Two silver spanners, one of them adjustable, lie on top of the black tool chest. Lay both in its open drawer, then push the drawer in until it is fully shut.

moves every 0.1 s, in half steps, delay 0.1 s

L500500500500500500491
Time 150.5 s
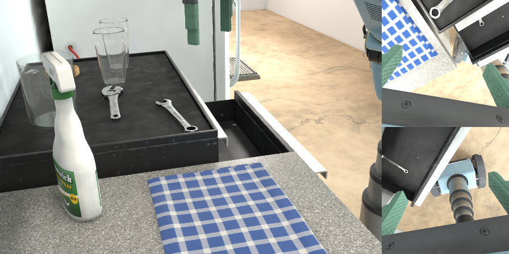C524 R544541566500600500553500585110e611500596 L508547461500600500554499584110e560508410

L500510503501504502500
L499526506505508503481
L499544506509514508500
L498558507512520511478
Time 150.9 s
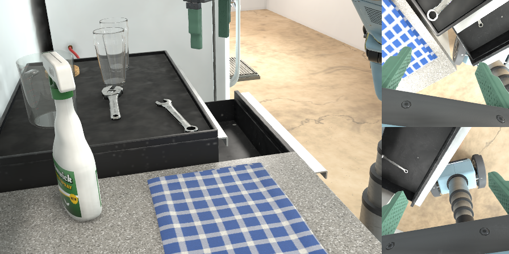C524 R544541566500600500553500585110e611500596 L507551461498600503558498582085e560510409

L499570511513524513500
L498576514514526514477
L497578515514528514500
L494576518513528516488
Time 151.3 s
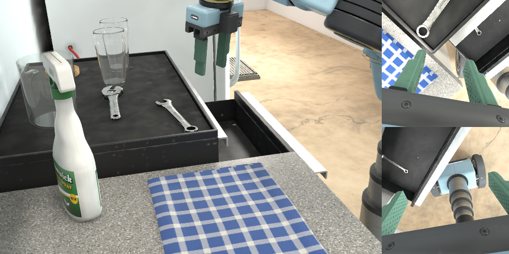C524 R544541566500600500553500585110e611500596 L507567464490598514572497569048e558527400

L485566523508528514500
L471556531506532511500
L461544534504530505500
L457528532501522502500e428626538
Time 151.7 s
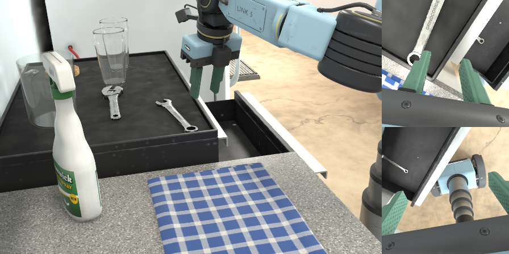C524 R544541566500600500553500585110e611500596 L502580469485596523586501551040e556540398

L457520530500518500500e426634557
L458520531500516500500e441598560
L458524537500514500500e451566560
L460526537499510498500e462544551
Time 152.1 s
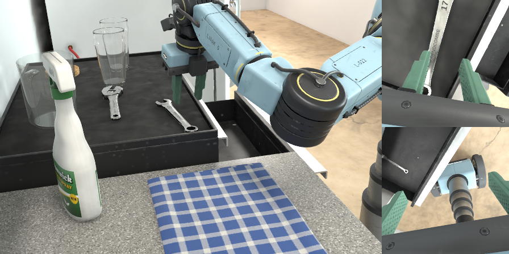C524 R544541566500600500553500585110e611500596 L493585476489596526592500539040e542565408

L470524527e475528539
L483516517498502501500
hold
hold
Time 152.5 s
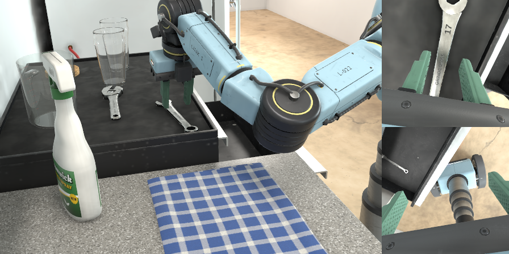C524 R544541566500600500553500585110e611500596 L487590481491596526594500535040e536572417

hold
hold
L499504498
L497508497501498502500
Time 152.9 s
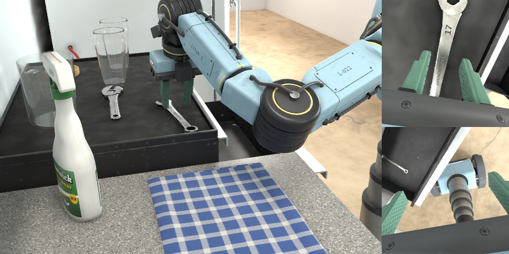C524 R544541566500600500553500585110e611500596 L487589481491596526594500535040e535572417

L497510497
L497512497
L497512500
L500512500
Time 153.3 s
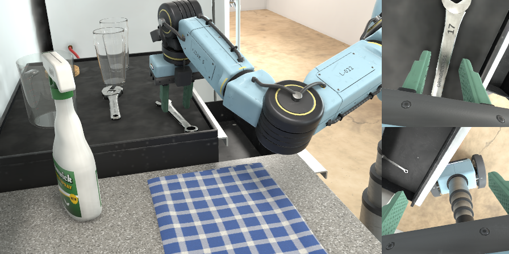C524 R544541566500600500553500585110e611500596 L487592481490596526593500536040e537572416

L500512500
L500510500
L500512500
L500512500
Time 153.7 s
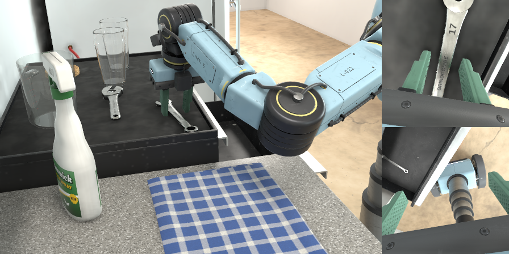C524 R544541566500600500553500585110e611500596 L487594481490596526593500536040e537573415

L500512500
L500510500
L500500500
hold
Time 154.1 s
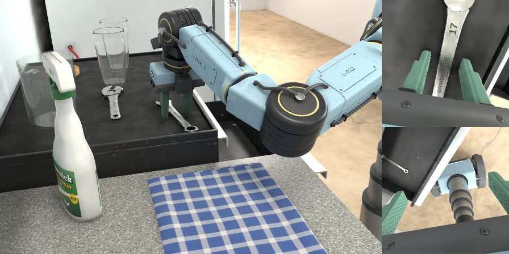C524 R544541566500600500553500585110e611500596 L487596481489596526593500536040e538573415

hold
hold
hold
hold
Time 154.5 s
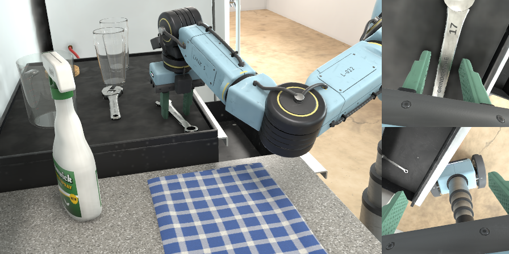C524 R544541566500600500553500585110e611500596 L487596481490596526593500536040e538573415

L500500500500500500460
hold
hold
hold
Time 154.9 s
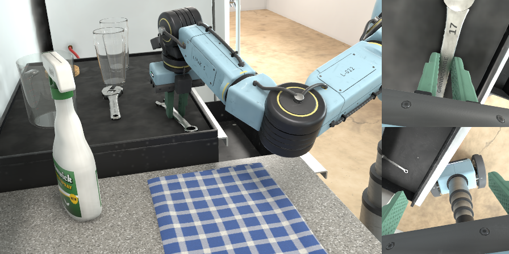C524 R544541566500600500553500585110e611500596 L487596481490596526593500536018e538573415

L500498500
L503486500
L506470501
L513454503
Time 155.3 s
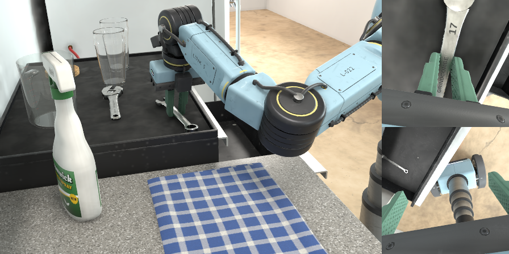C524 R544541566500600500553500585110e611500596 L487594481490596526593500536018e537573415

L517446505e491480505
L511462504
L504486502
hold
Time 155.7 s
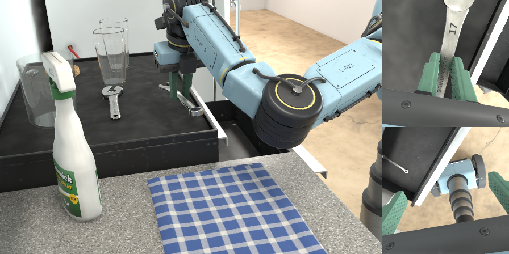C524 R544541566500600500553500585110e611500596 L490585481489596526593501536017e536569416

hold
L511494520e492496509
L521490542e485494517
L529486561500502500500e479496528
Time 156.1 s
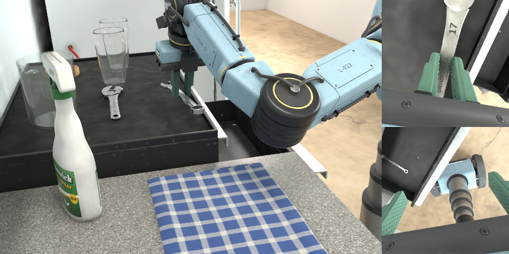C524 R544541566500600500553500585110e611500596 L491585484490596526593500536017e535569417

L537484575502504499500e471496541
L545486587502504499500e468490546
L547488593502504499500e466486556
L548490598502504499500e464486567
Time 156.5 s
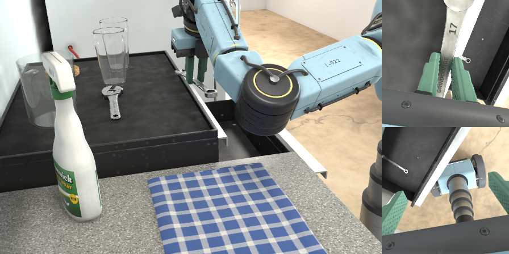C524 R544541566500600500553500585110e611500596 L500582501491596526594500534017e529568425

L548494598500504500500e467482568
L547496596500504500500e469482574
L548498598502506499500e473482575
L545508597502506499500e479490579
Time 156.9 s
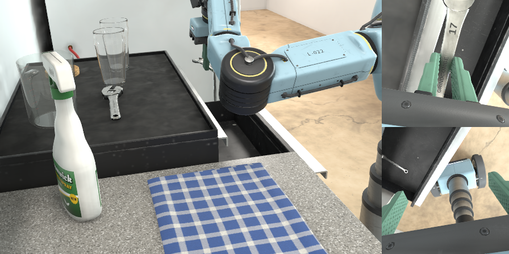C524 R544541566500600501553500585110e611500596 L510581522492596526595500531017e522564440

L540520594501504502500e484500579
L533540589501504502500
L527556584502506499500
L518572573
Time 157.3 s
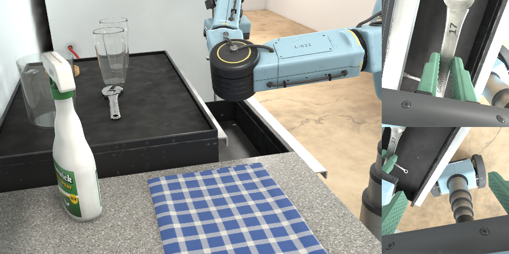C524 R544541566500600500553500585110e611500596 L518587543492596526596500528017e518564458

L510582564501504502500
L506590555501504502500
L502594550
L499596550500502500500
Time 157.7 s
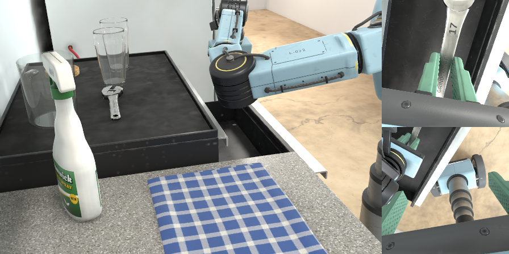C524 R544541566500600500553500585110e611500596 L520605556493596527597500525017e520573469

L499594550500504500500
L500594548
L500596548501504502500
L498596545
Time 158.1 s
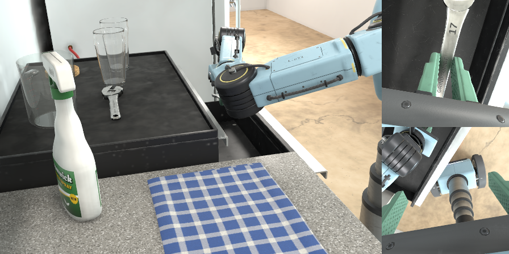C524 R544541566500600500553500585110e611500596 L521626567494596526597499523017e523582478

L495598542
L494598533
L493596526
L494584515
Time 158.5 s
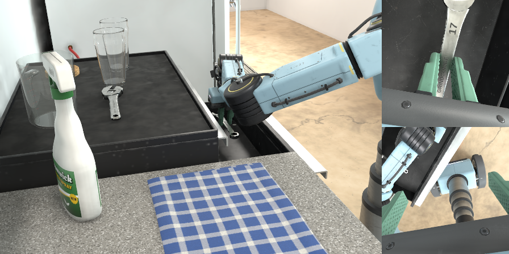C524 R544541566500600500553500585110e611500596 L520647576494596527597500522017e529591486

L498568507
L498550501500502500500
L499534498500502500513
L499516498
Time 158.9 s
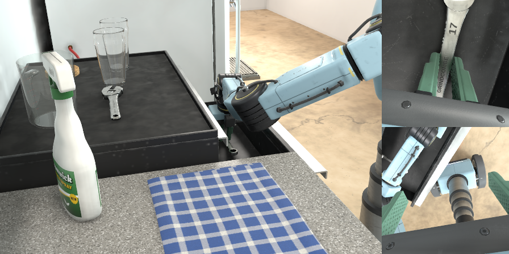C524 R544541566500600500553500585110e611500596 L519661578494596527598500522018e534597490

hold
hold
hold
hold
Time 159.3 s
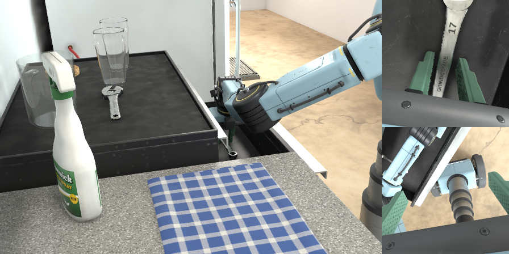C524 R544541566500600500553500585110e611500596 L519662578494596527598500521030e535598490

L499478498
L499454498
L495432491
L493416482500498500500
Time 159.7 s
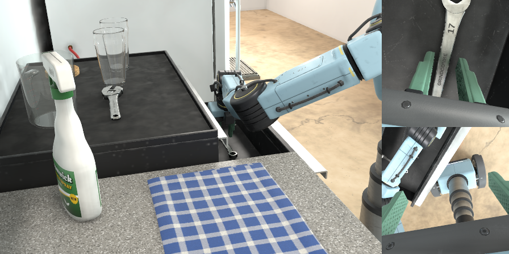C524 R544541566500600500553500585110e611500596 L519656578494596527598500521030e533596489

L493408472
L492404465497500500503
L494402461496500498500e471454470
L497402461494500499500e473450476
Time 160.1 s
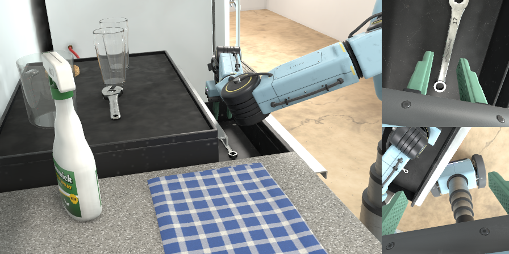C524 R544541566500600500553500585110e611500596 L518635571494596526598500522033e527589483

L501404460492500499500
L501402460492500499503
L501402460493500498500
L501402460493500498500
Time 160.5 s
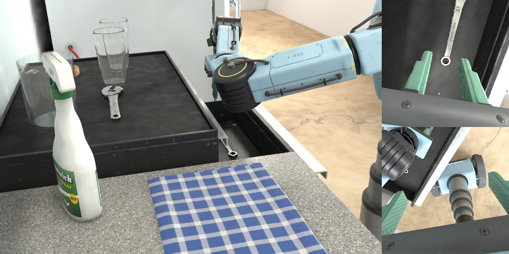C524 R544541566500600500553500585110e611500596 L518614562494597522598501522036e522579478

L500404459492498499500
L495404455492498499503e485434481
L483412450492500499500e485420469
L466422445492500499500e489418460
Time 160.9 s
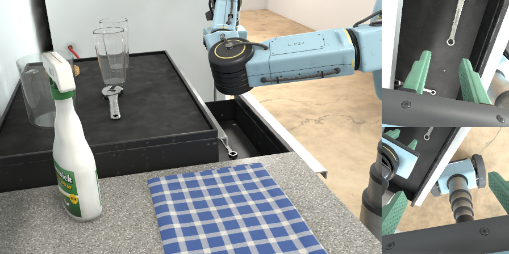C524 R544541566500600500553500585110e611500596 L517593553494598517597502522039e519567474

L445440439492500499500e492432455
L430458436492498499500e499448454
L419480437492498499500e502470458
L413498439493500501500
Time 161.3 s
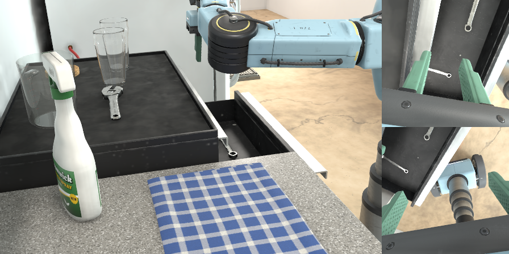C524 R544541566500600500553500584110e611500596 L505581539495599511597503523039e517552465

L410506442493500501500
L410508442493500501500
L410508442493500501500
L410508442494500502500
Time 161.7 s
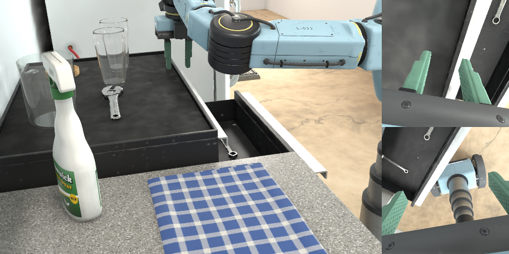C524 R544541566500600500553500585110e611501596 L485582527496600506597503522039e518551459

L410508442494500502500
L410508442494500502500
L411510443493498501500
L414514444493498501500
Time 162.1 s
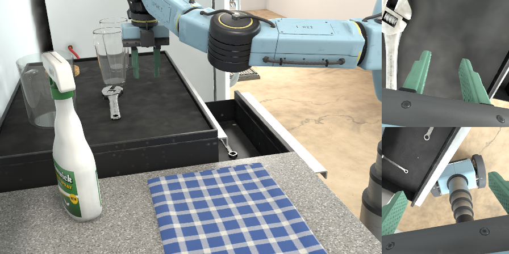C524 R544541566500600500553500585110e611501596 L466584514496600502597504522039e518550460

L427520448494500502500
L440524454
L457524465
L475518479
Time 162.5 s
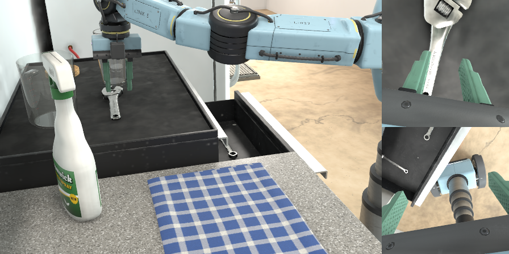C524 R544541566500600500553500585110e611501596 L451588503496600499597504523039e518549468

L490510490
L496504498
L498500501498500501500
hold
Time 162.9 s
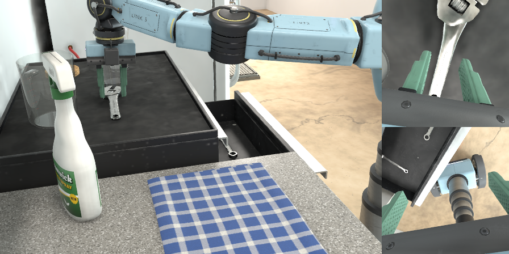C524 R544541566500600500553500585110e611501596 L449590501495600499597505523039e518549470

L500500503
L499510506
L499518508500502500500
L499522506e501506494
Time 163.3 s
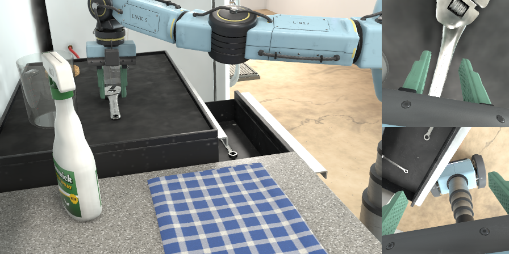C524 R544541566500600500553500585110e611501596 L449592502495600499597505522039e518549471

Re500496503 L500522500e498506488
L499518498
L500516500
hold
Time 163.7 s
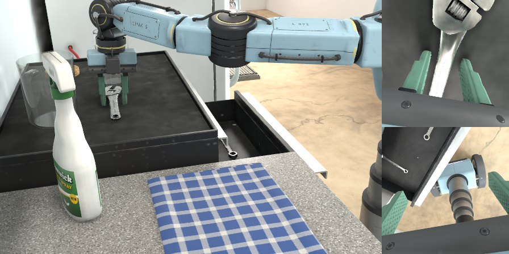C524 R544541566500600500553500585110e611500597 L449596502495600498597505522040e518551470

L501504502500500500461
hold
hold
hold
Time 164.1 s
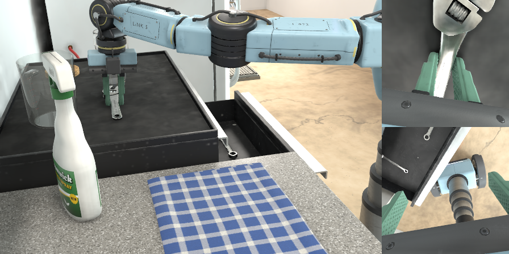C524 R544541566500600500553500585110e611500596 L449596502495600499598505522021e518551470

L497500500
L500488500
L504472502
L513450503
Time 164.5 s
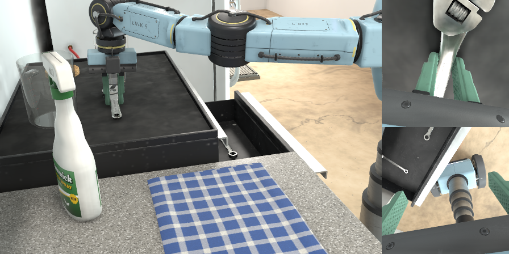C524 R544541566500600500553500585110e611500596 L449595502495600498597505522021e518551470

L519442505501500502500
L513460503
L504484502
hold
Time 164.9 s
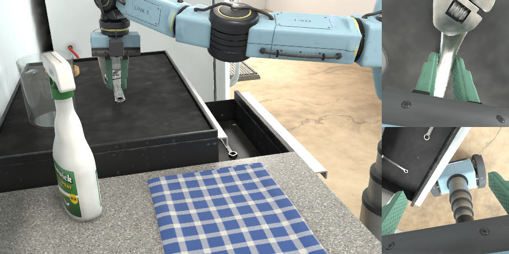C524 R544541566500600500553500585110e611500596 L452586503495600499597506522021e518547467

hold
L521494504
L543492506
L566490509
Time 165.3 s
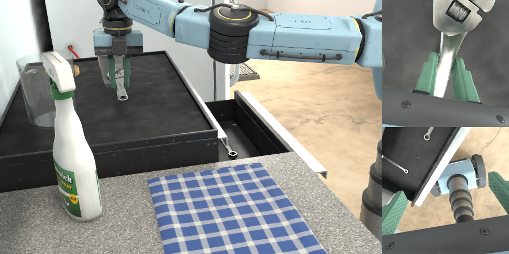C524 R544541566500600500553500585110e611500596 L454585504494600498597506522021e518548465

L583488510502500499500e504506435
L595486513
L604488514
L607490514e511498453
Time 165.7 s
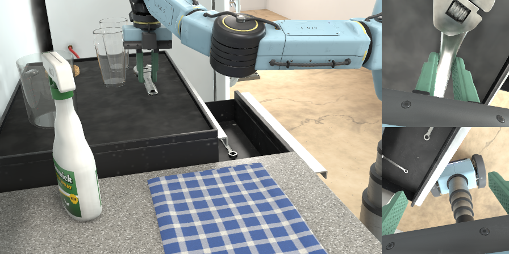C524 R544541566500600500553500585110e611500596 L472583506494600498597507522021e519550451

L607494514e512488457
L608494516502500496500e509490470
L608494516
L607498514
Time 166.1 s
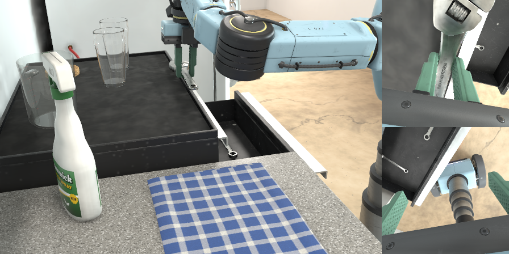C524 R544541566500600500553500585110e611500596 L495582509494600499597506522021e521549442

L604506514
L600522512
L594542512
L577564507
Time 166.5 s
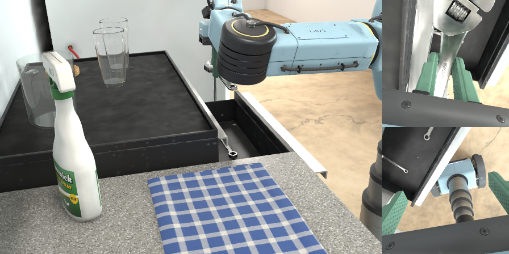C524 R544541566500600500553500585110e611500596 L517585511494600498597506522021e521550440

L559582504e501526492
L540596499
L526600497502500499500
L519600495
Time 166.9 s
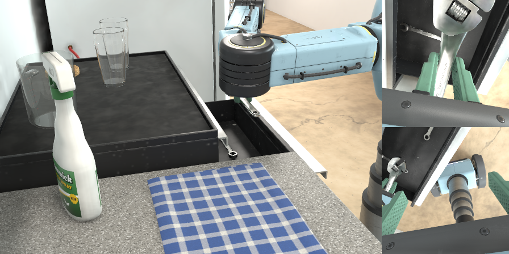C524 R544541566500600500553500585110e611500596 L528604512494600498597506522021e522556439

L516600495
L516602495
L515602496
L516600497
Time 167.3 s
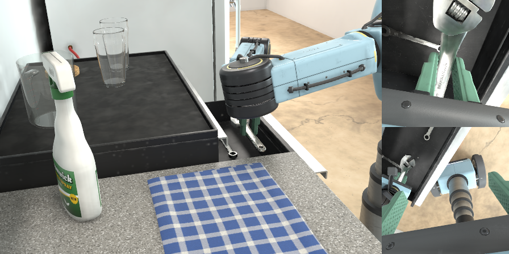C524 R544541566500600500553500585110e611500596 L532627511495600498597506522021e523566438

L519598498
L519598498
L517594499500502500500
L512580498
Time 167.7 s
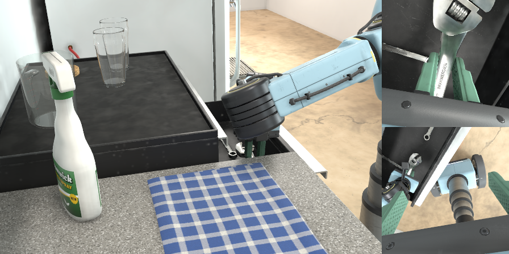C524 R544541566500600500553500585110e611500596 L535649510495600498597506522021e525577439

L506564501
L503544500
L500530500502500499513
L499514498
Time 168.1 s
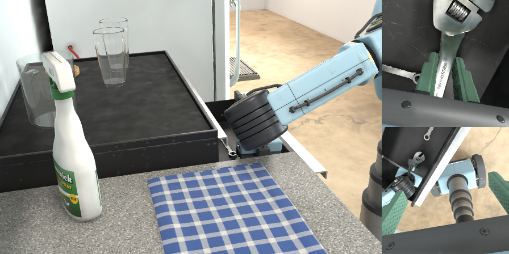C524 R544541566500600500553500585110e611500596 L536662510495600498598506521021e527584441

hold
hold
L500500500
hold
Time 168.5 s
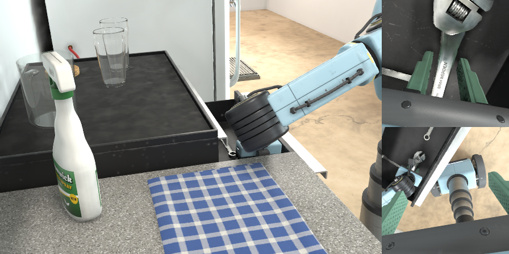C524 R544541566500600500553500585110e611500596 L536663510495600499598505521034e527585441

hold
L500480500
L500458503498500501496
L499436508498500504500
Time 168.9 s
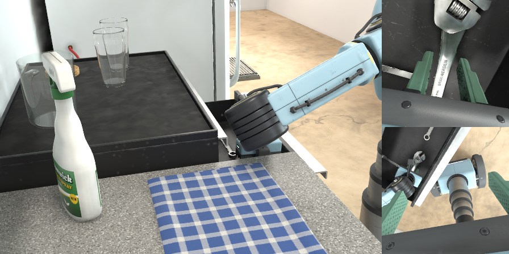C524 R544541566500600500553500585110e611500596 L536660510495600499598505522034e527584441

L498420514499500506489
L499410521499500508500e482466519
L501406527497500513493e478462536
L509408534497500515500
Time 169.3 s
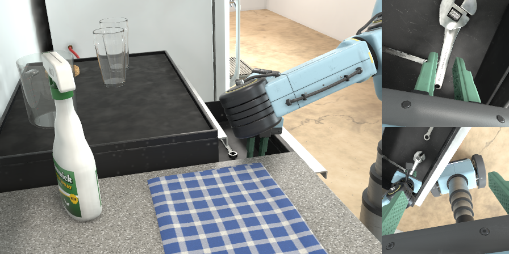C524 R544541566500600500553500585110e611500596 L536642514489599498597511521016e524578442

L519412539495498517494
L539432545494498521500
L558452553493500523500e484474626
L572476555495500522500e493456644
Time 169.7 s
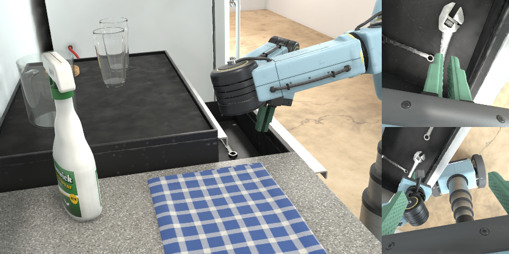C524 R544541566500600501553500585110e611500596 L543626523475597494594525521008e520573457

L577494551495500522500e510446656
L580504548495500522500e531446663
L579510550495500522492e551446662
L573524546495500519500e567456647
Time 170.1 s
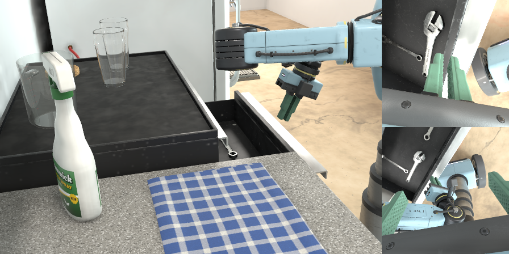C524 R544541566500600501553500585110e611500596 L560624534458590491588543520008e522562491

L560542539497500518500e575468625
L533556525497500513500e554500577
L508562509e524522530
L494552499
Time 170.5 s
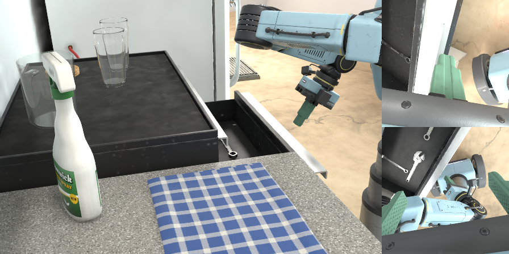C524 R544541566500600500553500585110e611500596 L570632541448584488582554519000e536557517

L494534499
L497516500
hold
L500500500
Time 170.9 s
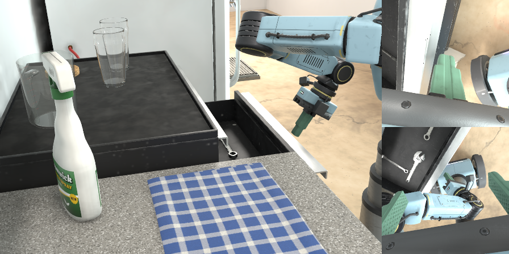C524 R544541566500600500553500585110e611500596 L569640541448585488583553519000e537561518

hold
L500500500
L492500496
L482498494500500503500
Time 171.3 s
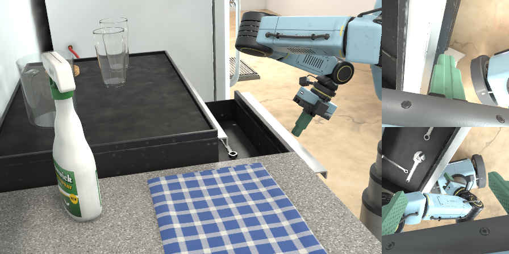C524 R544541566500600500553500585110e611500596 L568640541448585488583553519000e537561518

L472498491
L462500492500500503500
L450502489499500506500
L435502486498500507500
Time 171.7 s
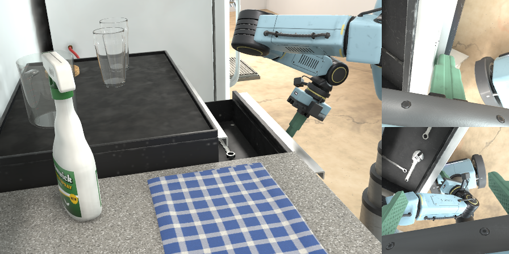C524 R544541566499600500553500585110e611500596 L562640539447584488582555518000e534559515

L424502482498500507500
L414502479499500508500
L408502479498500510500
L406502478498500510500
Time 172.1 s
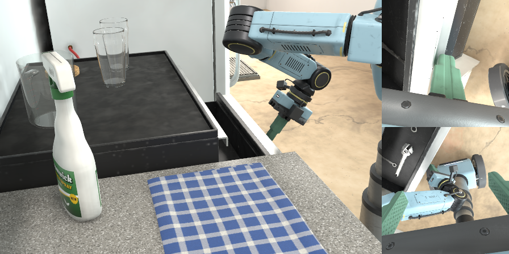C524 R544541566500600500553500585110e611500596 L547640536442581488579559518000e529556506

L404502477498498510500
L403502478498498510500e475498443
L407502477498500510500e474512439
Re499500498 L411500479498500510500e478518438
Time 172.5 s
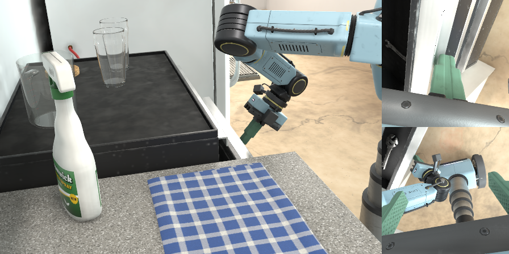C524 R544541566499600500553500585110e611500596 L527640532437577486575564517000e523553495

L424500482498500507500e486520447
L433500484498500507500e488522450
L446500487
L456500490
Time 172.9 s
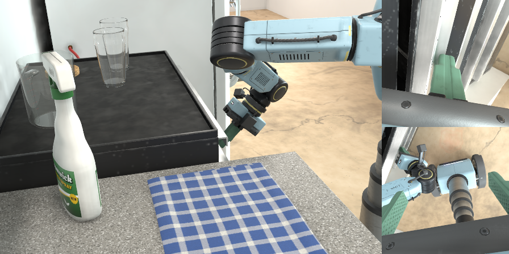C524 R544541566500600500553500585110e611500596 L512640528434573485572568516000e519557483

L467500491
L477500493e496506480
L489500499e497510484
Le500508497
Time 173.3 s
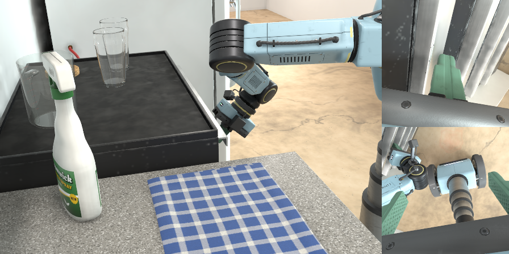C524 R544541566500600500553500585110e611500596 L505640526433573485571568516000e518558478

hold
hold
L521498504500500500510
L543492509502500499540
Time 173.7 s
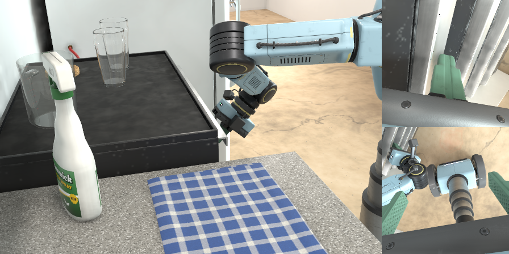C524 R544541566500600500553500585110e611500596 L505640526433573485571568516000e518559477

L564484515502500496540
L576478518501500494540
L576476518501500494540e509494539
L568476517501500494540
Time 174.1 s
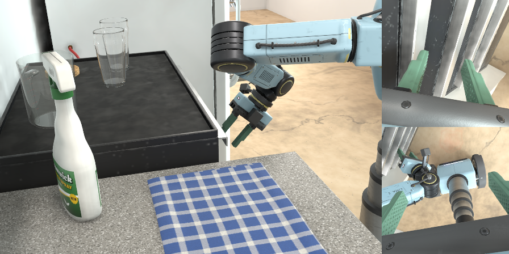C524 R544541566500600500553500585110e611500596 L520637530435575486573566516053e519559482

L551480513501500494540
L533488506502500496535
L515496503
hold
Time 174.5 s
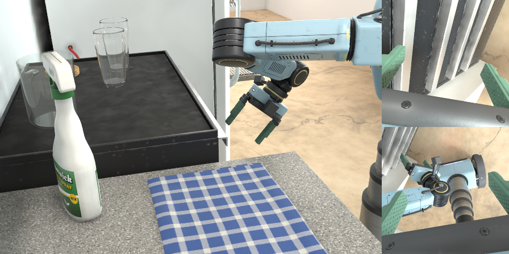C524 R544541566500600500553500585110e611500596 L530633532438577487575564517110e521558488

hold
hold
hold
hold
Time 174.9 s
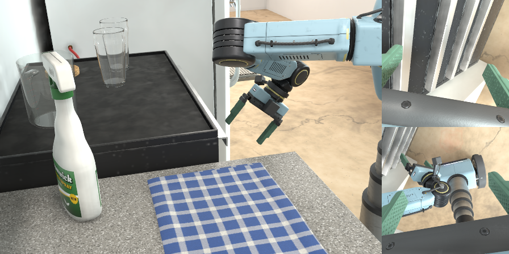C524 R544541566500600500553500585110e611500596 L530633532438577487575564517110e521558488

hold
hold
hold
hold
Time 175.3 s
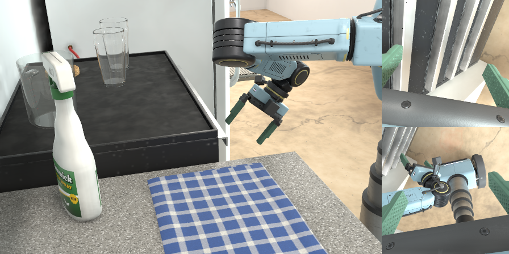C524 R544541566500600500553500585110e611500596 L530633532438577487575564517110e521558488

hold
hold
hold
hold
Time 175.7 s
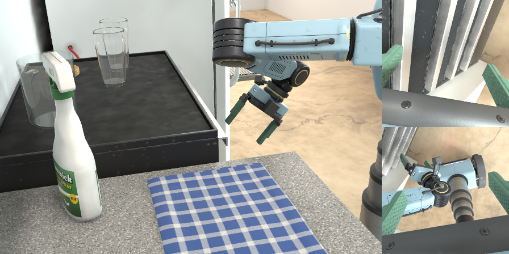C524 R544541566500600500553500585110e611500596 L530633532438577487575564517110e521558488

hold
hold
hold
hold
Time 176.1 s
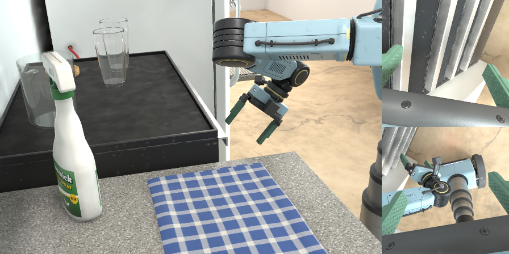C524 R544541566500600500553500585110e611500596 L530633532438577487575564517110e521558488

done
